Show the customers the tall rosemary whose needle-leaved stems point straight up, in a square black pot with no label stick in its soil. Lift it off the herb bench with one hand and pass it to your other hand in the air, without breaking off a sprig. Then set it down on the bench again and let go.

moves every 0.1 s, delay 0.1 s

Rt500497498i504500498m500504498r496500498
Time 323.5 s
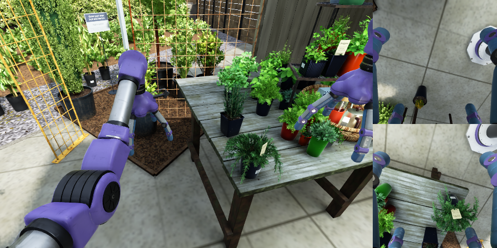C534 R614583364500600500403500524195t500390679i609500679m500609679r391500679 L459615404500600500597500476196t500610679i610500679m500390679r390500679 E490535

Rt500483491i511500495
Rt500481490i512500495m500503499r497500499
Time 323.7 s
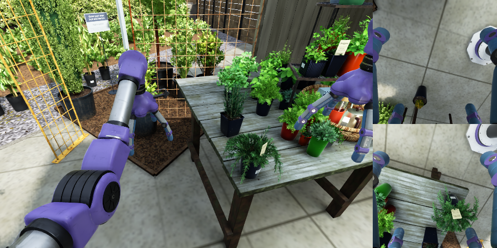C534 R614583364500600500403500524195t500388678i611500678m500611678r389500678 L459615404500600500597500476196t500610679i610500679m500390679r390500679 E490535

Rt500481489i512500494
Rt500482487i510500494
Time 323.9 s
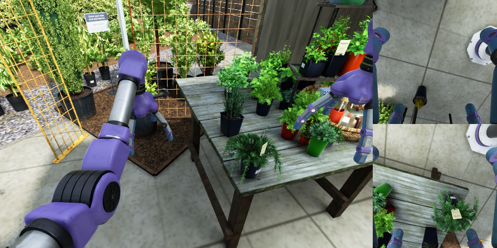C534 R614583364500600500403500524195t500373670i620500674m500613677r387500677 L459615404500600500597500476196t500610679i610500679m500390679r390500679 E490535

Rt500486489i508500495
Rt500493493i508500494
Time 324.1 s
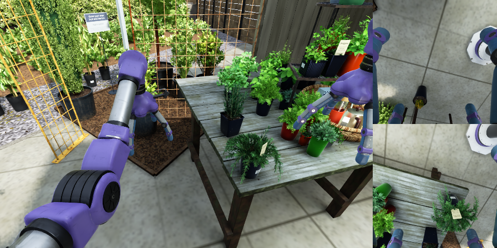C534 R614583364500600500403500524195t500362662i626500671m500613678r387500678 L459615404500600500597500476196t500610679i610500679m500390679r390500679 E490535

Ri509500494
Ri509500494
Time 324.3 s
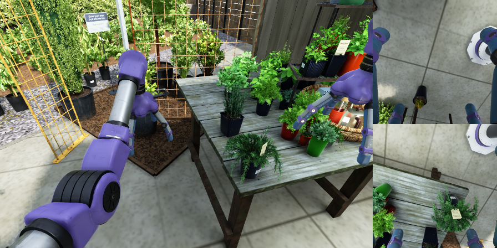C534 R614583364500600500403500524195t500358658i630500668m500613678r387500678 L459615404500600500597500476196t500610679i610500679m500390679r390500679 E490535

Ri508500494
hold
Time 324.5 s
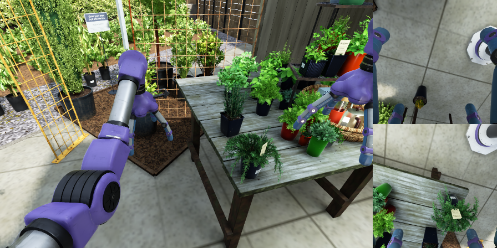C534 R614583364500600500403500524195t500358658i636500664m500613678r387500678 L459615404500600500597500476196t500610679i610500679m500390679r390500679 E490535

Ri503500497
hold
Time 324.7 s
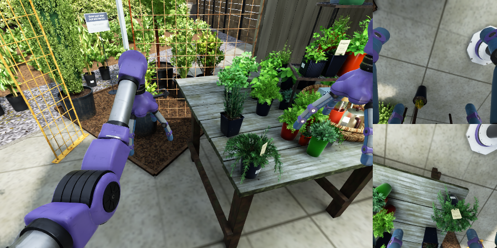C534 R614583364500600500403500524195t500358657i639500661m500613678r387500678 L459615404500600500597500476196t500610679i610500679m500390679r390500679 E490535

hold
R500500502501496500500
R500501505503490500500
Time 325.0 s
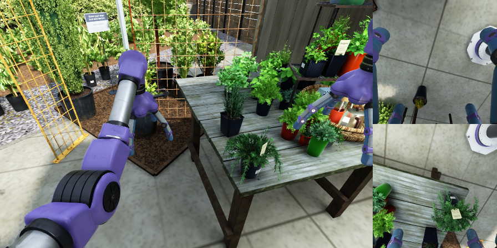C534 R614583364500600500403500524195t500358657i640500661m500613678r387500678 L459615404500600500597500476196t500610679i610500679m500390679r390500679 E490535

R500501508505483501500
R500502512507478501500
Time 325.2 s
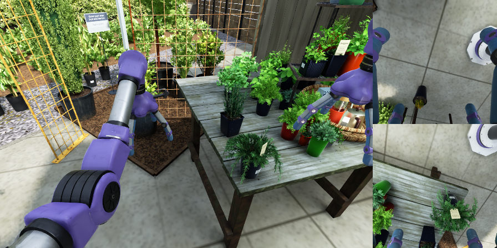C534 R614583365500600502401500517195t500358657i640500661m500613678r387500678 L459615404500600500597500476196t500610679i610500679m500390679r390500679 E490535

R500503515509474501500
R500503517510473501500
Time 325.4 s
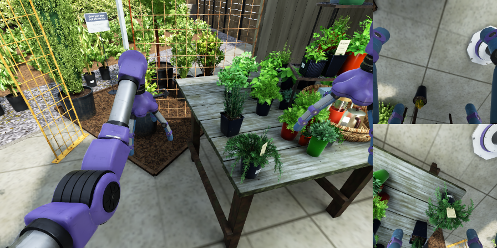C534 R614583368498600507400498501195t500358657i640500661m500613678r387500678 L459615404500600500597500476196t500610679i610500679m500390679r390500679 E490535

R500502519511473501500
R499502521512473501500
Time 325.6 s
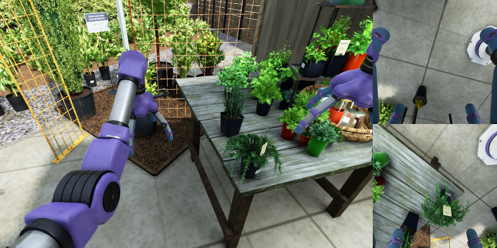C534 R613584371495599513402498480195t500358657i640500661m500613678r387500678 L459615404500600500597500476196t500610679i610500679m500390679r390500679 E490535

R498503522513474501500
R498503523515474501500
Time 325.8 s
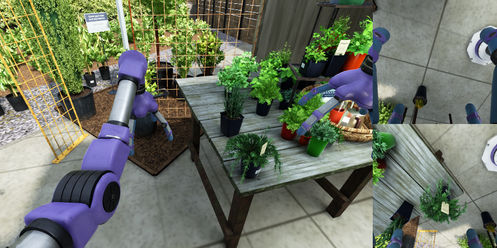C534 R613584376491598520408500460195t500358657i640500661m500613678r387500678 L459615404500600500597500476196t500610679i610500679m500390679r390500679 E490535

R498502524516475500500
R497502525517476500500
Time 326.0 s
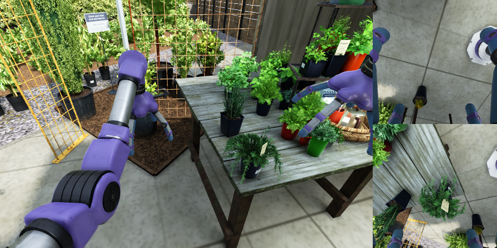C534 R613585381486595528418504443195t500358657i640500661m500613678r387500678 L459615404500600500597500476196t500610679i610500679m500390679r390500679 E490535

R497502527518477500500
R497503528519477501500
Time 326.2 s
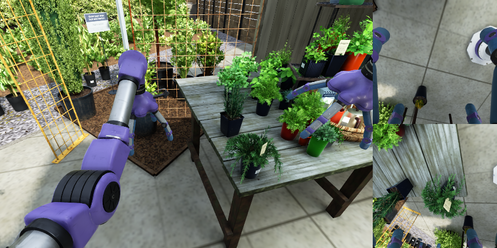C534 R612585387480591536430512430195t500358658i640500661m500613678r387500678 L459615404500600500597500476196t500610679i610500679m500390679r390500679 E490535

R496503529520478500500
R494503529521479499500
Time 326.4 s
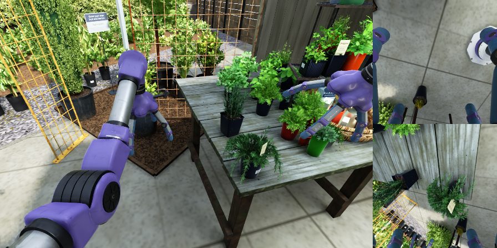C534 R611585393473586544443522421195t500358658i640500661m500613678r387500678 L459615404500600500597500476196t500610679i610500679m500390679r390500679 E490535

R493503530522481499500
R493504531522482499500
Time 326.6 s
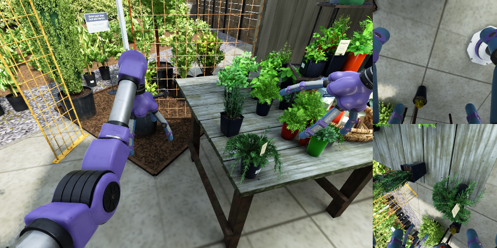C534 R610586399466579551457535417195t500358658i640500661m500613678r387500678 L459615404500600500597500476196t500610679i610500679m500390679r390500679 E490535

R492505531523483498500
R489506532523483497500
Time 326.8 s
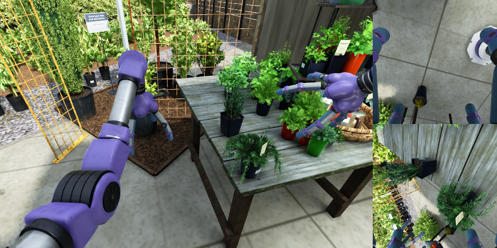C534 R608586405459570558469549418195t500358658i640500661m500613678r387500678 L459615404500600500597500476196t500610679i610500679m500390679r390500679 E490535

R487506531523485496500
R484507531523486495500
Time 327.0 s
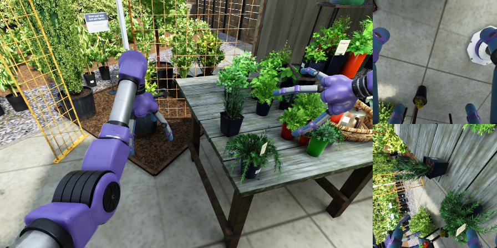C534 R606587412452561563481563425195t500358658i640500661m500613678r387500678 L459615404500600500597500476196t500610679i610500679m500390679r390500679 E490535

R483508529523487494500
R482508528522487493500
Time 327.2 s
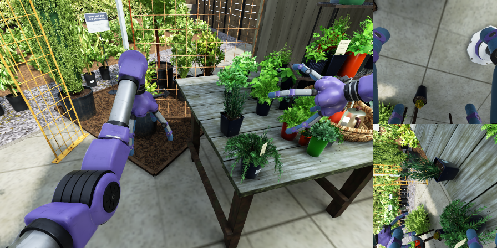C534 R602588419447552567491575435195t500358658i640500661m500613678r387500678 L459615404500600500597500476196t500610679i610500679m500390679r390500679 E490535

R482509527521488492500
R480509526520489492500
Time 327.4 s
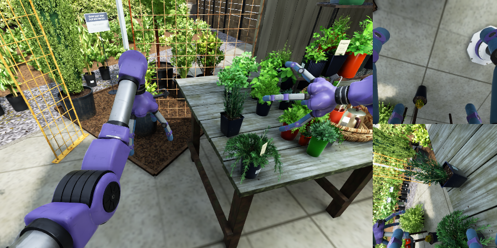C534 R598589425442544569502585447195t500358658i640500661m500613678r387500678 L459615404500600500597500476196t500610679i610500679m500390679r390500679 E490535

R479510524520490491500
R479510524519490490500
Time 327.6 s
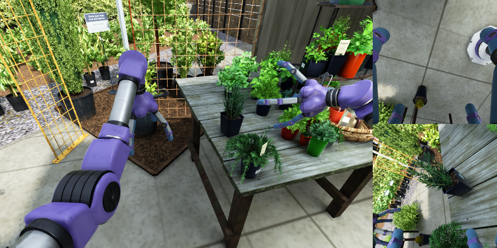C534 R594591430438537570511592461195t500358658i640500661m500613678r387500678 L459615404500600500597500476196t500610679i610500679m500390679r390500679 E490535

R480510524518491490500
R479511523517492490500
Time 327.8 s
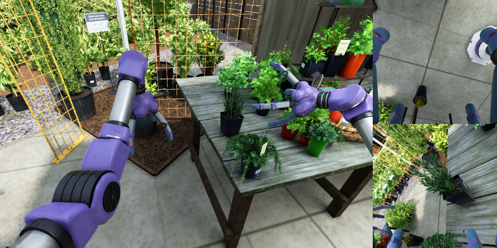C534 R589593435436532570521595476195t500358658i640500661m500613678r387500678 L459615404500600500597500476196t500610679i610500679m500390679r390500679 E490535

R481512522516493490500
R483512520515493491500
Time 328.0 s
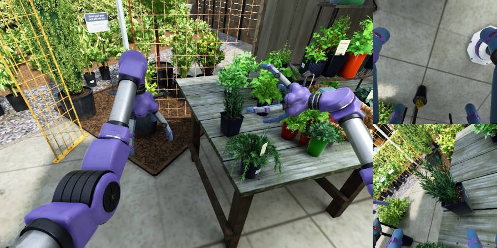C534 R585595440433527569529595490195t500358658i640500661m500613678r387500678 L459615404500600500597500476196t500610679i610500679m500390679r390500679 E490535

R487511516512495492500
R490509512508497494500
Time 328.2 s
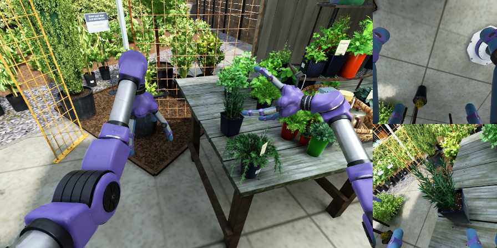C534 R581598445431524568536593503195t500358658i640500661m500613678r387500678 L459615404500600500597500476196t500610679i610500679m500390679r390500679 E490535

R494505507505499497500
hold
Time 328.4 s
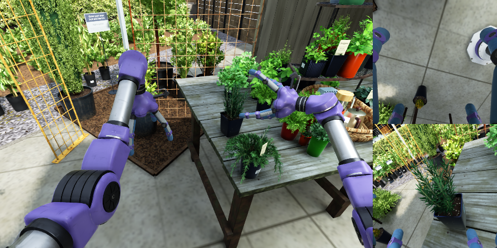C534 R578599447430523568540591510195t500358658i640500661m500613678r387500678 L459615404500600500597500476196t500610679i610500679m500390679r390500679 E490535

R500501500500500500500
hold
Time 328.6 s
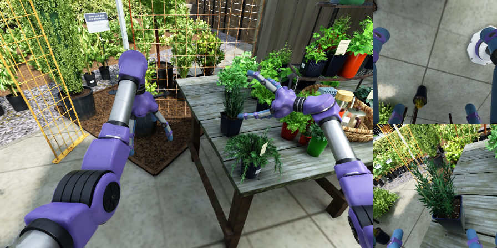C534 R578600448430522568541591512195t500358658i640500661m500613678r387500678 L459615404500600500597500476196t500610679i610500679m500390679r390500679 E490535

hold
R497506504502500499500
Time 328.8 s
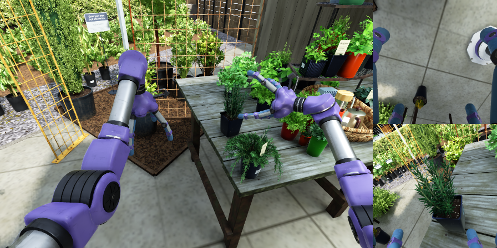C534 R578600448430522568541591512195t500358658i640500661m500613678r387500678 L459615404500600500597500476196t500610679i610500679m500390679r390500679 E490535

R493514510505499497500
R487524517508498495500
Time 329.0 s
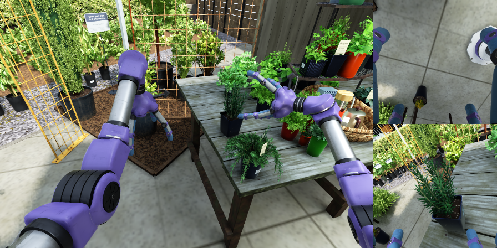C534 R577601449430522568541590513195t500358658i640500661m500613678r387500678 L459615404500600500597500476196t500610679i610500679m500390679r390500679 E490535

R483531521510497493500
R480535522511497491500
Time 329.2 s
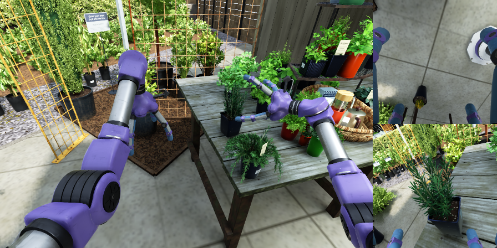C534 R575606452430521568544588519195t500358658i640500661m500613678r387500678 L459615404500600500597500476196t500610679i610500679m500390679r390500679 E490535

R479535521511498491500
R480532518510499491500
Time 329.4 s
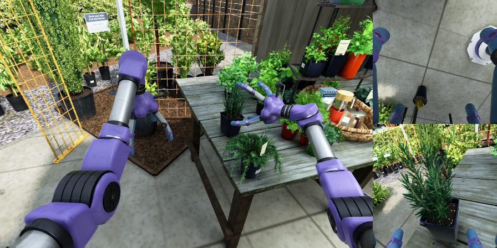C534 R571613457429519568549583527195t500358658i640500661m500613678r387500678 L459615404500600500597500476196t500610679i610500679m500390679r390500679 E490535

R483528516508499491500
R487521512506499493500
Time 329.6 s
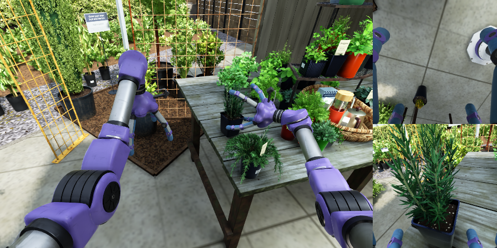C534 R566620461429518568553577535195t500358658i640500661m500613678r387500678 L459615404500600500597500476196t500610679i610500679m500390679r390500679 E490535

R490515509504500495500
R494509505503501496500
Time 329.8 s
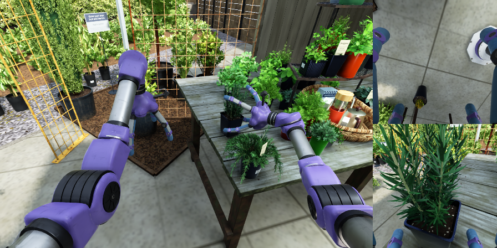C534 R563625464430518569557572539195t500358658i640500661m500613678r387500678 L459615404500600500597500476196t500610679i610500679m500390679r390500679 E490535

hold
hold
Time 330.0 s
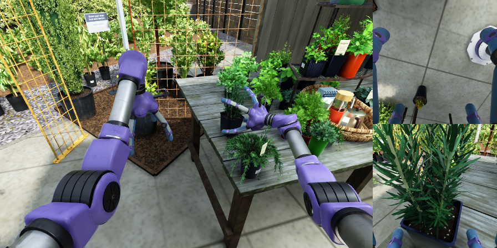C534 R562627465430519569559569541195t500358658i640500661m500613678r387500678 L459615404500600500597500476196t500610679i610500679m500390679r390500679 E490535

hold
hold
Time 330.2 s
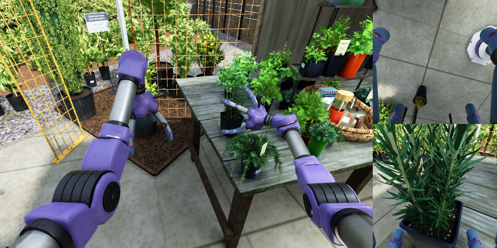C534 R561627465431519570560569541195t500358658i640500661m500613678r387500678 L459615404500600500597500476196t500610679i610500679m500390679r390500679 E490535

Rm500495501r505500501
Rm500486505r514500505
Rm500486505r514500505
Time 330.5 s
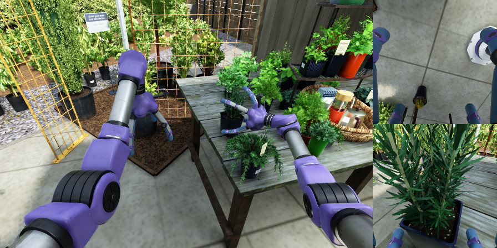C534 R562627465431519570560569541195t500358658i640500661m500610678r390500678 L459615404500600500597500476196t500610679i610500679m500390679r390500679 E490535

Rm500486504r514500504
Rm500486503r514500503
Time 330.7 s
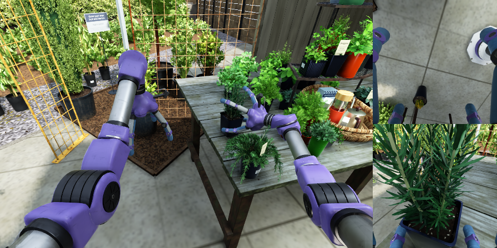C534 R562627465431519570560569541195t500358658i640500661m500601682r399500682 L459615404500600500597500476196t500610679i610500679m500390679r390500679 E490535

Rm500486503r514500503
Rm500486502r514500502
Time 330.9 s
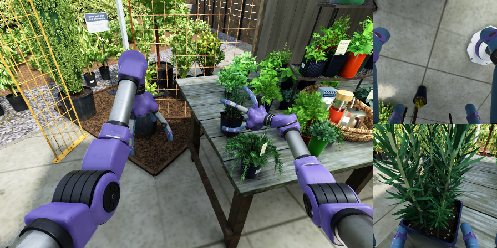C534 R562627465431519570560569541195t500358658i640500661m500592684r408500684 L459615404500600500597500476196t500610679i610500679m500390679r390500679 E490535

Rm500486502r514500502
Rm500486501r514500501
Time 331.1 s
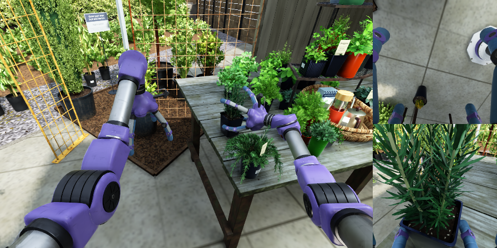C534 R562627465431519570560569541195t500358658i640500661m500584685r416500685 L459615404500600500597500476196t500610679i610500679m500390679r390500679 E490535

Rm500486501r514500501
Rm500486500r514500500
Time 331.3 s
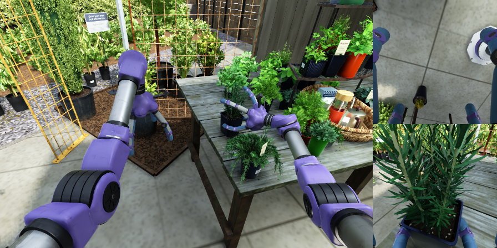C534 R562627465431519570560569540195t500358657i640500661m501578686r422500686 L459615404500600500597500476196t500610679i610500679m500390679r390500679 E490535

Rm498486500r514501500
Rm496486500r514502500
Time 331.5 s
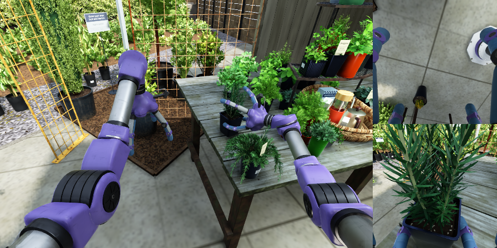C534 R562627465431519570560569540195t500358657i640500661m502573686r427499686 L459615404500600500597500476196t500610679i610500679m500390679r390500679 E490535

Rm494486500r514503500
Rm493487500
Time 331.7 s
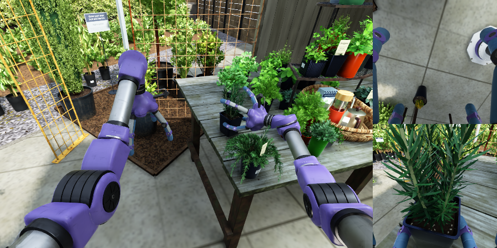C534 R562627465431519570560569540194t500358657i640500661m502572686r429499686 L459615404500600500597500476196t500610679i610500679m500390679r390500679 E490535

R500498500m493487499r512504499
hold
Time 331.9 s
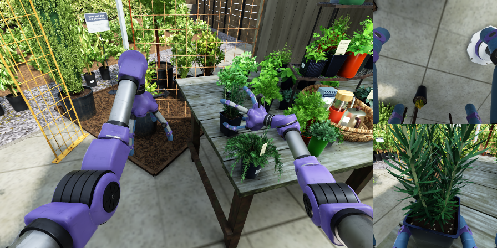C534 R562627465431519570560569540193t500358657i640500661m502571686r430498686 L459615404500600500597500476196t500610679i610500679m500390679r390500679 E490535

hold
hold
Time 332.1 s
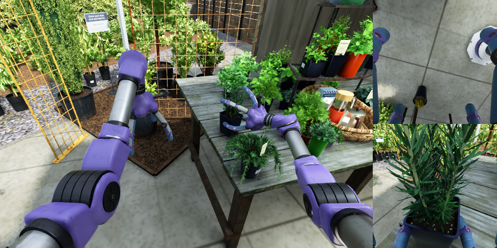C534 R562627465431519570560569540193t500358657i640500661m501571686r430498686 L459615404500600500597500476196t500610679i610500679m500390679r390500679 E490535

R498487498500497500500 L501499501501503495500
R495474495500494500500 L501498501502506489500
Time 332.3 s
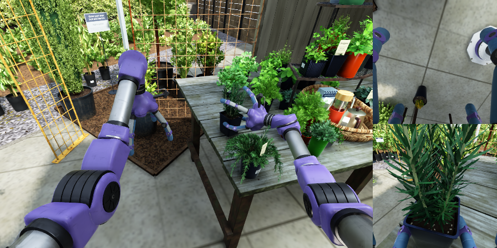C534 R561627465430519569560569541193t500358658i640500661m501571686r430499685 L459615404501600500597499476196t500610679i610500679m500390679r390500679 E490535

R488464489500489501500 L500498501503508483500
R482462481500484501500 L501498501504510478500
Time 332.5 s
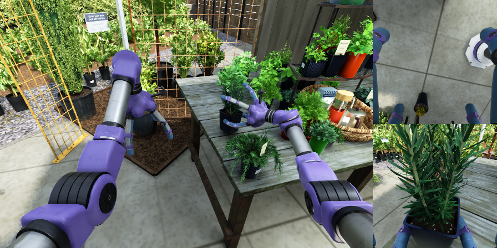C534 R560620463427519565557569544193t500358658i640500661m500571686r430499685 L460615404511599502595490471196t500610679i610500679m500390679r390500679 E490535

R477462474500481501500 L501497501504511475500
R473464468500479500500 L502494499505511473500
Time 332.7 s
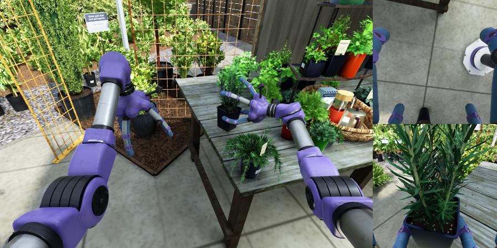C534 R555612458419519556551570551193t500358658i640500661m500571686r430498685 L461614404527596503590476463196t500610679i610500679m500390679r390500679 E490535

R470466464500479500500 L506489497506510472500
R469468461500479501500 L510486495506509472500
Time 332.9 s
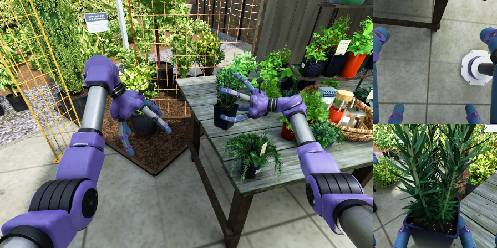C534 R549605451412519544543569558193t500358658i640500661m500571686r430498685 L462612404545589504580461455196t500610679i610500679m500390679r390500679 E490535

R469470459500480501500 L514480494506509472500
R470472457500481501500 L517476493507510471500
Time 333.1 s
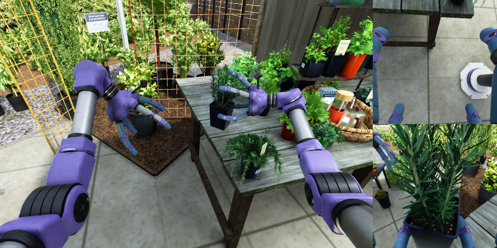C534 R543599442407518531535569563193t500358658i640500661m500571686r430498685 L465608403562578504568449447196t500610679i610500679m500390679r390500679 E490535

R470474455500482500500 L520471491507510471500
R471476454500482500500 L523468489507509472500
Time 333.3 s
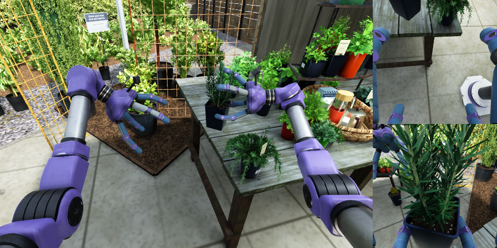C534 R536593433404518519527569567193t500358658i640500661m500571686r430498685 L469602401577564503552440440196t500610679i610500679m500390679r390500679 E490535

R472477453499483501500 L524467488506508474500
R474478453499484501500 L523469489505507477500
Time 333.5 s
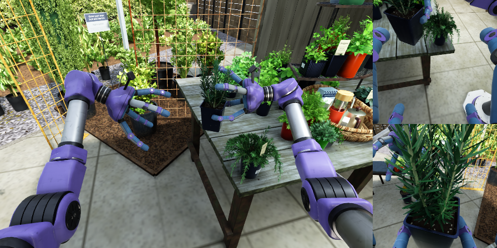C534 R530588423402519508519569570193t500358658i640500661m500571686r430498685 L475595399588548501536434434196t500610679i610500679m500390679r390500679 E490535

R476481454500484501500 L519475491503506482500
R479483457500485501500 L513482493502504487500
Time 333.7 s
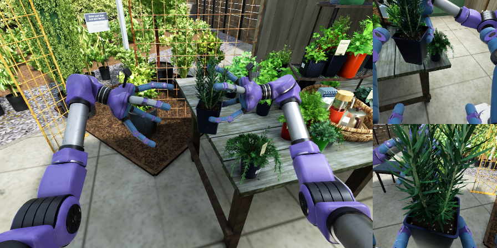C534 R525584412402519497511569571193t500358658i640500661m500571686r430498685 L480588397594534498523432430196t500610679i610500679m500390679r390500679 E490535

R483486463499488500500 L507490496501502493500
R487488469499490500500
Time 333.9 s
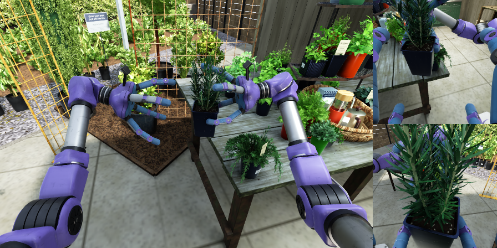C534 R520581403402519488504569572193t500358658i640500661m500571686r430498685 L482584395596527496516432429196t500610679i610500679m500390679r390500679 E490535

R490491476500492501500
R493494482500493501500
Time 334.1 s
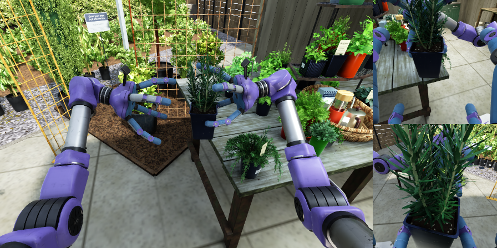C534 R518578397403519482500569572193t500358658i640500661m500571686r430498685 L482584395596526495515432429196t500610679i610500679m500390679r390500679 E490535

R496497490
hold
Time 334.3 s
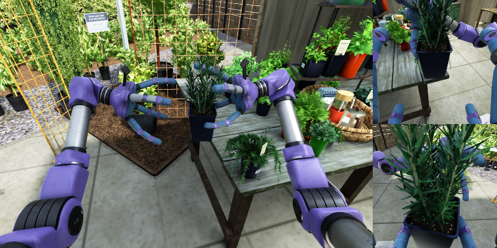C534 R517577394404518478497569572193t500358658i640500661m500571686r430498685 L482584395597526495515432429196t500610679i610500679m500390679r390500679 E490535

hold
hold
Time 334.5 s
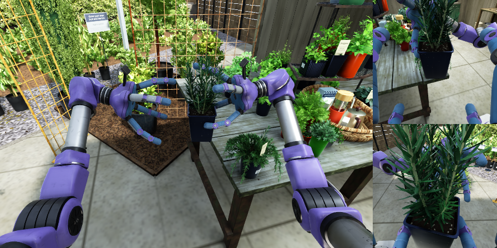C534 R517577393404518478497569572193t500358658i640500661m500571686r430498685 L482584395597526495515432429196t500610679i610500679m500390679r390500679 E490535

hold
hold
hold
R500500500
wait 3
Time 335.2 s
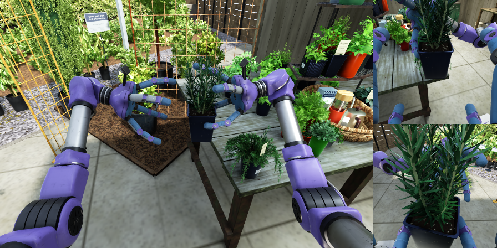C534 R517577393404518478497569572193t500358658i640500661m500571686r430498685 L482584395597526495515432429196t500610679i610500679m500390679r390500679 E490535

Lt500502498i499500499m500504501r505500501
Lm500514504r514500504
Lt500501499i498500500r514500504
Lt500498500i496500500m500514503r514500503
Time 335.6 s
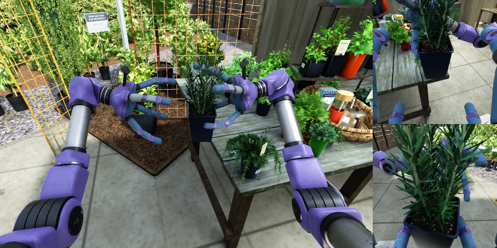C534 R517577393404518478497569572193t500358658i640500661m500571686r430498685 L482584395597526495515432429196t500611677i608500678m500395680r396500680 E490535

Lt500497501m500514503r514500503
Lt500497500i496500500m500514502r514500502
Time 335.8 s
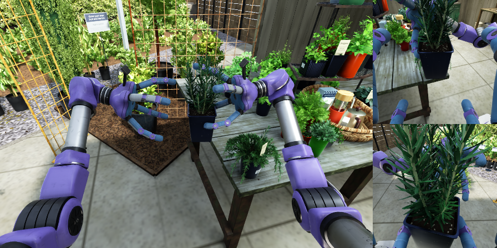C534 R517577393404518478497569572193t500358658i640500661m500571686r430498685 L482584395597526495515432429187t500611677i607500678m500404683r405500683 E490535

Lt500496501i495500501m500514502r514500502
Lt500496500i495500500m500514501r514500501
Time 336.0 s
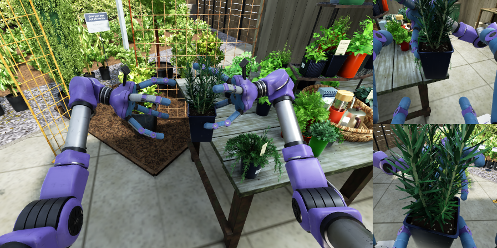C534 R517577393404518478497569572193t500358658i640500661m500571686r430498685 L482584395597526495515432429176t500608678i604500679m500413684r413500684 E490535

Lt500494501i495500501m500514501r514500501
Lt500493501i495500500m500514500r514500500
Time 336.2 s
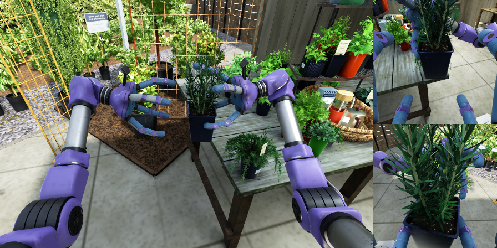C534 R517577393404518478497569572193t500358658i640500661m500571686r430498685 L482584395597526495515432429165t500605678i601500679m500421685r422500685 E490535

Lt500491501i495500500m500514500r514500500
Lt500491500m500514499r514500499
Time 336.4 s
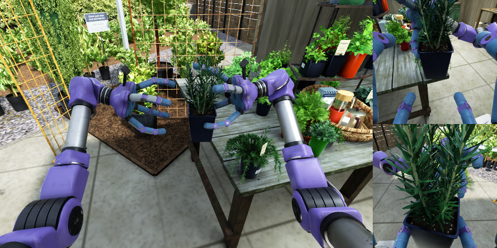C534 R517577393404518478497569572193t500358658i640500661m500571686r430498685 L482584395597526495515432429152t500601679i598500679m500430685r430500685 E490535

Li496500500m500497499r499500499
Lm500514498r514500498
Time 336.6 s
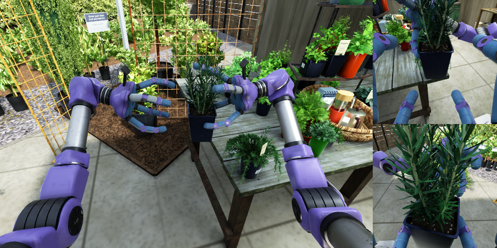C534 R517577393404518478497569572193t500358658i640500661m500571686r430498685 L482584395597526495515432429137t500595679i595500679m500438685r439500685 E490535

Lm500511499r511500499
Lt500501500m500511499r510500499
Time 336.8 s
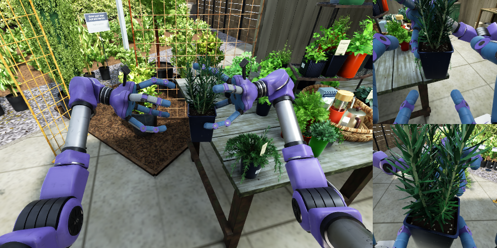C534 R517577393404518478497569572193t500358658i640500661m500571686r430498685 L482584395597526495515432429134t500592679i593500679m500439684r440500684 E490535

Lt500502500m500509499r509500499
Lm500509499r509500499
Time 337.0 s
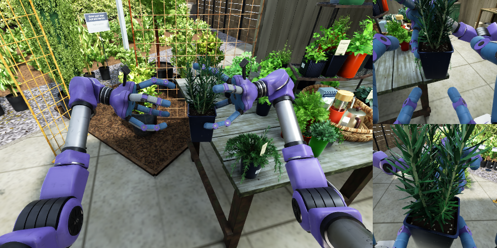C534 R517577393404518478497569572193t500358658i640500661m500571686r430498685 L482584395597526495515432429124t500592679i592500679m500449684r450500684 E490535

Lm500509499r509500499
Lm500509499r509500499
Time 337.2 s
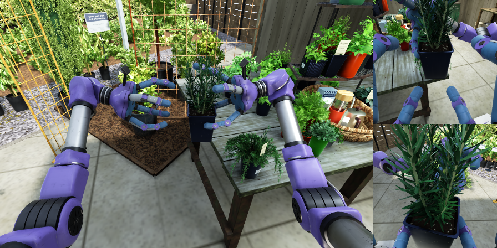C534 R517577393404518478497569572193t500358658i640500661m500571686r430498685 L482584395597526495515432429120t500594679i592500679m500454683r455500683 E490535

Lm500508499r509500499
Lm500508499r509500499
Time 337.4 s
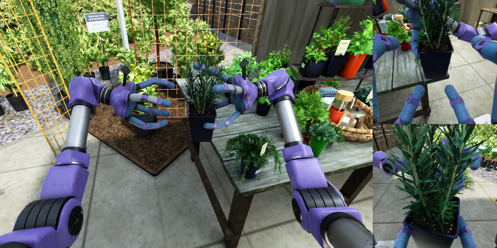C534 R517577393404518478497569572193t500358658i640500661m500571686r430498685 L482584395597526495515432429115t500594679i592500679m500459683r460500683 E490535

Lm500509499r509500498
Lm500509498r510500498
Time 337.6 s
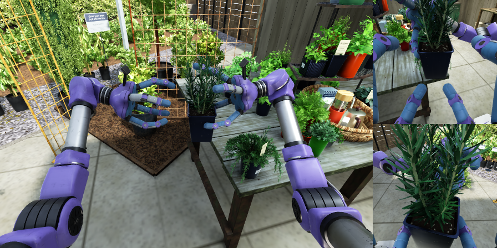C534 R517577393404518478497569572193t500358658i640500661m500571686r430498685 L482584395597526495515432429110t500594679i592500679m500464682r466500682 E490535

Lm500509498r510500497
L501502500m500508498
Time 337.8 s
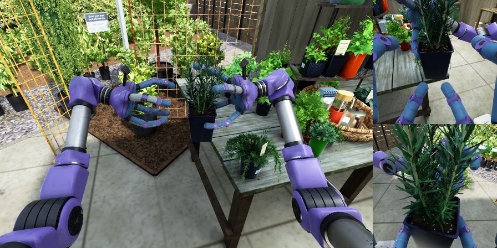C534 R517577393404518478497569572193t500358658i640500661m500571686r430498685 L482584395597526495515432429105t500594679i592500679m500470681r471500681 E490535

L506510499500500499500
L514519498500499499500m500503499
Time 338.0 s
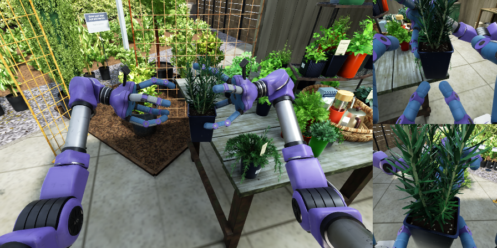C534 R517577393404518478497569572193t500358658i640500661m500571686r430498685 L482584395597526495515432429100t500594679i592500679m500475680r477500679 E490535

L522526497500498499500
L528527497500498499500
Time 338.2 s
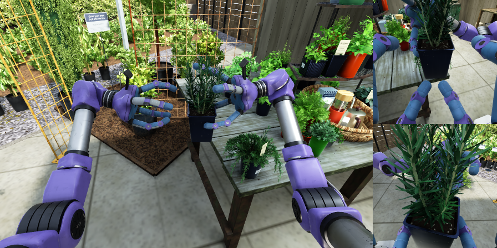C534 R517577393404518478497569572193t500358658i640500661m500571686r430498685 L485588395597525496515431429098t500594679i592500679m500477679r478500679 E490535

L530522497
L529514497500499500500
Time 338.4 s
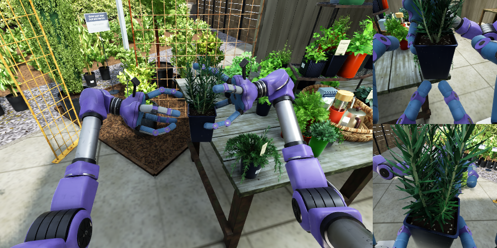C534 R517577393404518478497569572193t500358658i640500661m500571686r430498685 L491594394597524497515431429097t500594679i592500679m500477679r478500679 E490535

L524507498
L518502499
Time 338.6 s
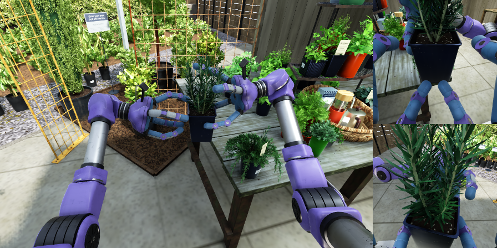C534 R517577393404518478497569572193t500358658i640500661m500571686r430498685 L497597394597524498516431429097t500594679i592500679m500477679r478500679 E490535

L510500499
hold
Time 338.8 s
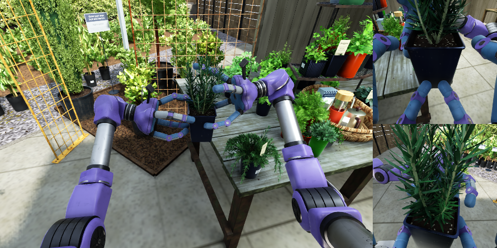C534 R517577393404518478497569572193t500358658i640500661m500571686r430498685 L501598393597524498516431429097t500594679i592500679m500477679r478500679 E490535

L500500500
Lm500501500
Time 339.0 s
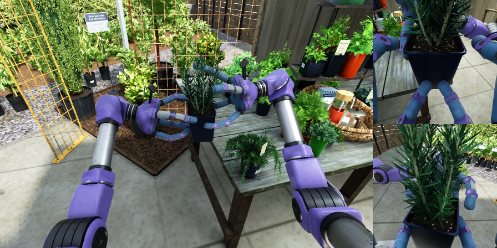C534 R517577393404518478497569572193t500358658i640500661m500571686r430498685 L502598393597524498516431429097t500594679i592500679m500477679r478500679 E490535

Lt500482501i491500501
Lt500476502i487500502
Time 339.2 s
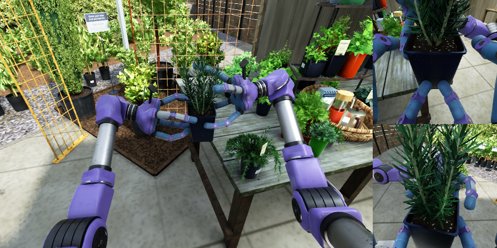C534 R517577393404518478497569572193t500358658i640500661m500571686r430498685 L502598393597524498516431429097t500594679i592500679m500478679r478500679 E490535

Lt500476500i487500501
Lt500481499i487500501m500500499
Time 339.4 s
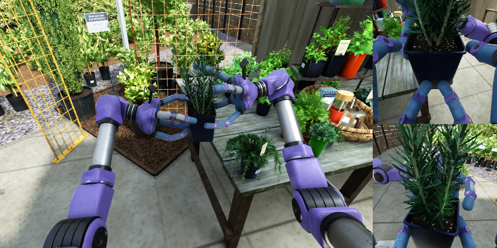C534 R517577393404518478497569572193t500358658i640500661m500571686r430498685 L502598393597524498516431429081t500579680i585500680m500478679r478500679 E490535

Lt500484497i487500500
Lt500479496i487500500
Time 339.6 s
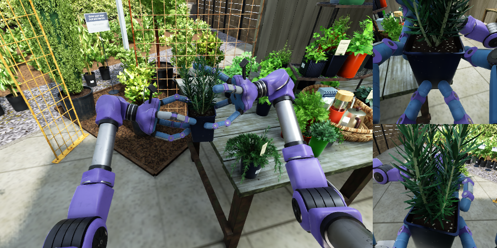C534 R517577394404518478497569572195t500358658i640500661m500573686r430499685 L502598393597524498516431429071t500568680i578500681m500478679r478500679 E490535

Lt500477495i487502499
Lt500477495i487504500m500500501
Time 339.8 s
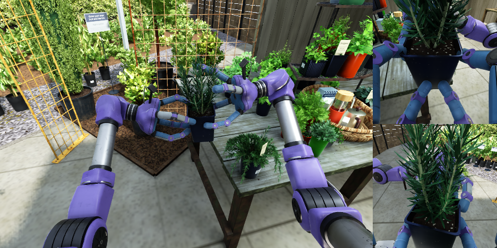C534 R517578394404519478497569572195t500358658i640500661m500575686r431499685 L502598393597524498516432429066t500564679i576496681m500478678r478500679 E490535

Rm495481500r509503500 Lt500478495
Rr508503500
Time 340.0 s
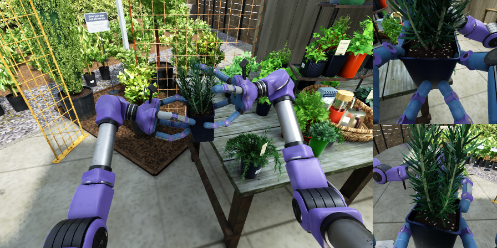C534 R517578394404519479497569572195t500358658i640500661m501577686r432499685 L502598393597524498516432429061t500559679i577493680m500478678r478500679 E490535

Lt500483496
R500499497m495479499r507502499 Lt500487497r500501501
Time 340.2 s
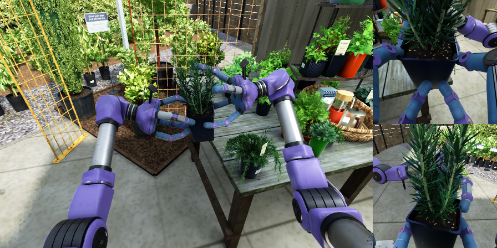C534 R517578394404519479498569573195t500358658i640500661m501578686r432500686 L502598393597524498516432429059t500556679i578492681m500478679r478500679 E490535

hold
Rm500509500r487500500
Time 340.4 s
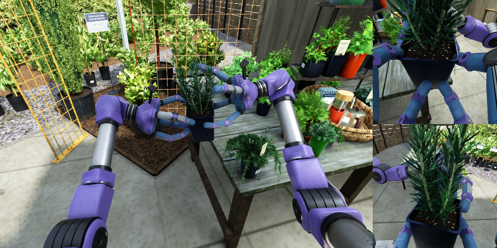C534 R517578394404519479498569573195t500358658i640500661m501578686r432500686 L502598393597524498516432429059t500556679i578492681m500478679r478500679 E490535

Rr486500500
Rm499513498r486500499 Lt500505500r500500499
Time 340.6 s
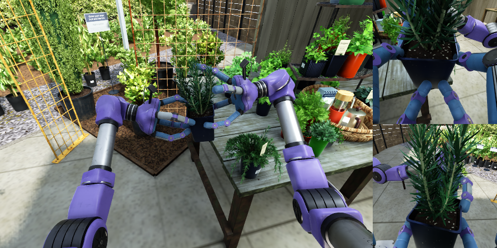C534 R517578394404519479498569573195t500358658i640500661m501579686r431500686 L502598393597524498516432429059t500556679i577492681m500478679r478500679 E490535

Rm499514497r487500498 Lt500510500r500502499
R500501500m499513498r488500499 Lt500514500r500503498
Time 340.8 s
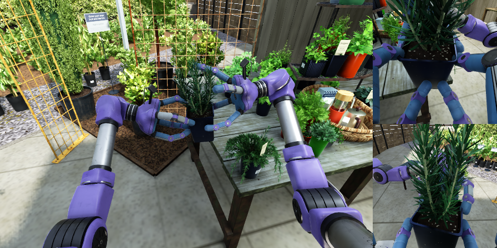C534 R517577393404518478497569572195t500358658i640500661m501587685r420500686 L502598393597525498516431429058t500556679i576492681m500478679r477499679 E490535

Rm500513497r486500498 Lt500508500m502499500
Rm500514496r486500497 Lt500499500m503498500r500500501
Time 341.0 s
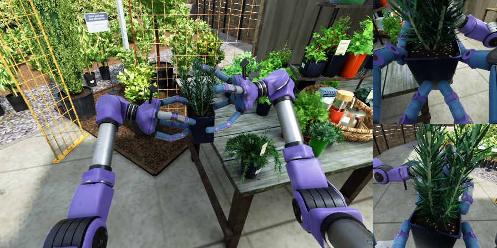C534 R517577393404518478497569572195t500358658i640500661m501596684r412500685 L502598393597525498516431429069t500567679i571495681m498479679r478501678 E490535

Rm500511496r486500497 Lt500487500m504498500
Rm500509496r486500496 Lt500485499m502499500r500498501
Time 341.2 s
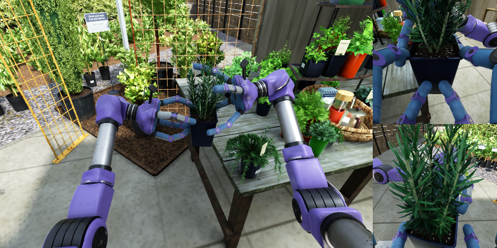C534 R517578393404518478496569572195t500358658i640500661m500604682r404500683 L502598393597525498516431429073t500570679i567498681m500478679r478502678 E490535

Rr487500495 Lt500493500m499500500r500499500
Lt500501500m498501500
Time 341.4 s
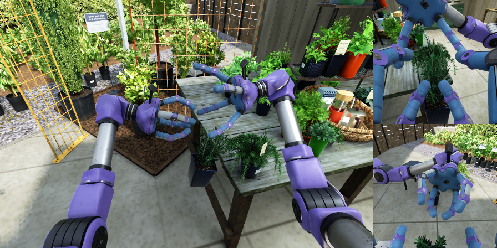C534 R517578393404518478496569572195t500358658i640500661m500610679r395500681 L502598393597524498516431429063t500559679i564500681m502477679r478501679 E490535

hold
hold
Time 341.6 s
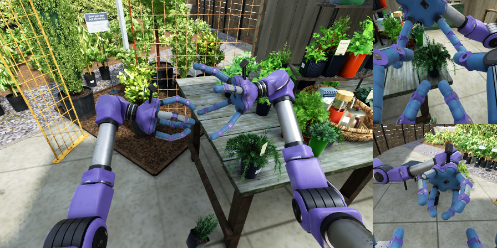C534 R517578393404518478496569572195t500358658i640500661m500612678r388500678 L502598393597524498516431429062t500558679i564500681m501477679r478500679 E490535

hold
hold
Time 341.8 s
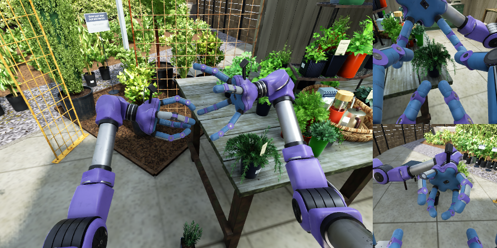C534 R517578393404518478496569572195t500358657i640500661m500613678r387500677 L502598393597524498516431429063t500560679i564500681m500477679r478500679 E490535

hold
hold
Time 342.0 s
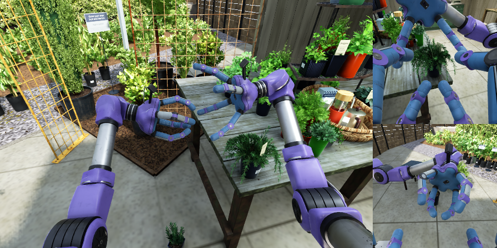C534 R517578393404518478496569572195t500358657i640500661m500613678r387500677 L502598393597524498516431429063t500560679i564500681m500477679r478500679 E490535

hold
hold
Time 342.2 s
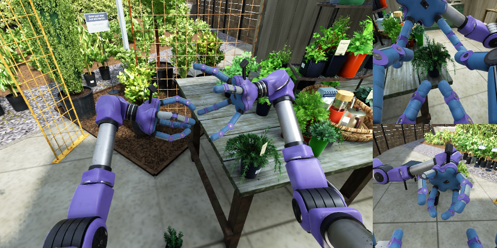C534 R517578393404518478496569572195t500358657i640500661m500613678r387500677 L502598393597524498516431429063t500560679i564500681m500477679r478500679 E490535

E499506
E493527
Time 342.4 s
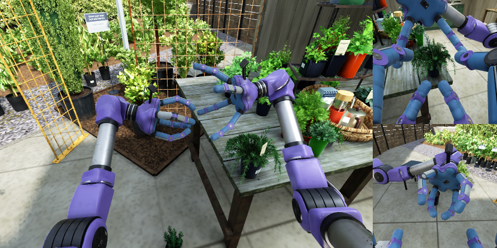C534 R517578393404518478496569572195t500358657i640500661m500613678r387500677 L502598393597524498516431429063t500560679i564500681m500477679r478500679 E490535

E486557
E479584
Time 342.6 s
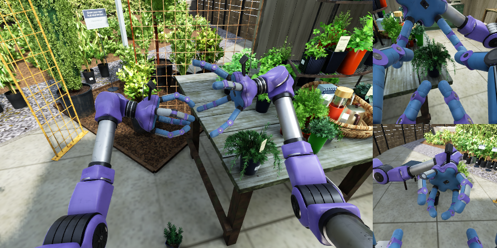C536 R515577394404518477496569572195t500358657i640500661m500613678r387500677 L501597394597524499516431429063t500560679i564500681m500477679r478500679 E489536

E476595
E479584
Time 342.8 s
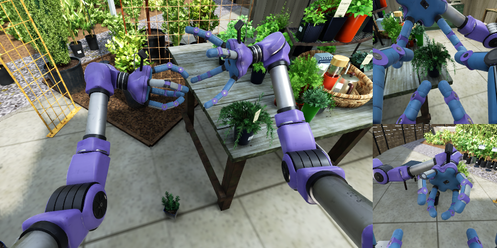C549 R507573397406518472492569572195t500358657i640500661m500613678r387500677 L492593396597524504520431430063t500560679i564500681m500477679r478500679 E486549

E486554
hold
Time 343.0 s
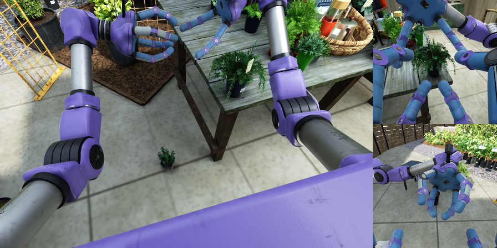C557 R500570399407518468489569571195t500358657i640500661m500613678r387500677 L486590397597524508523431431063t500560679i564500681m500477679r478500679 E484558

hold
hold
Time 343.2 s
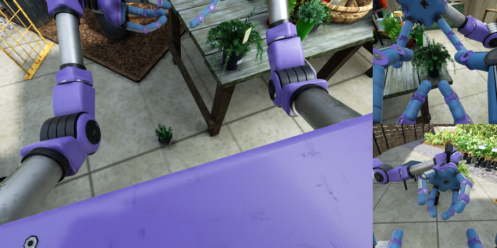C562 R497569400408518466488569571195t500358657i640500661m500613678r387500677 L482589398596524510524431432063t500560679i564500681m500477679r478500679 E483562

hold
hold
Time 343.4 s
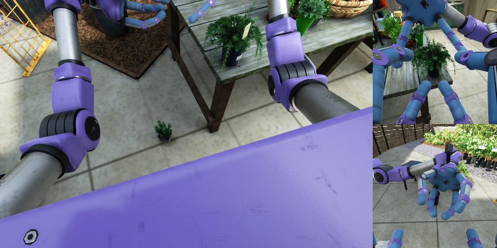C562 R496569400408518466488569571195t500358657i640500661m500613678r387500677 L482589399596524510525431432063t500560679i564500681m500477679r478500679 E483563

hold
hold
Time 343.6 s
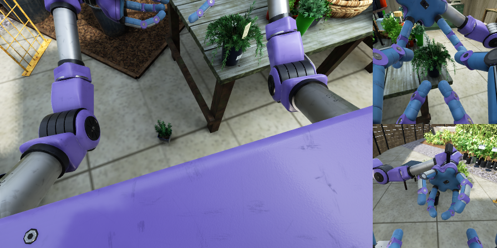C562 R496569400408518466488569571195t500358657i640500661m500613678r387500677 L482589399596524510525431432063t500560679i564500681m500477679r478500679 E483563

hold
hold
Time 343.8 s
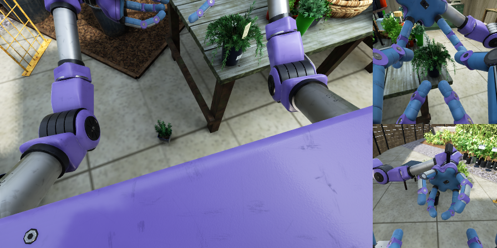C562 R496569400408518466488569571195t500358657i640500661m500613678r387500677 L482589399596524510525431432063t500560679i564500681m500477679r478500679 E483563

hold
hold
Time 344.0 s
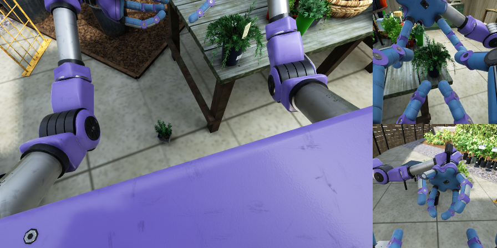C562 R496569400408518466488569571195t500358657i640500661m500613678r387500677 L482589399596524510525431432063t500560679i564500681m500477679r478500679 E483563

done
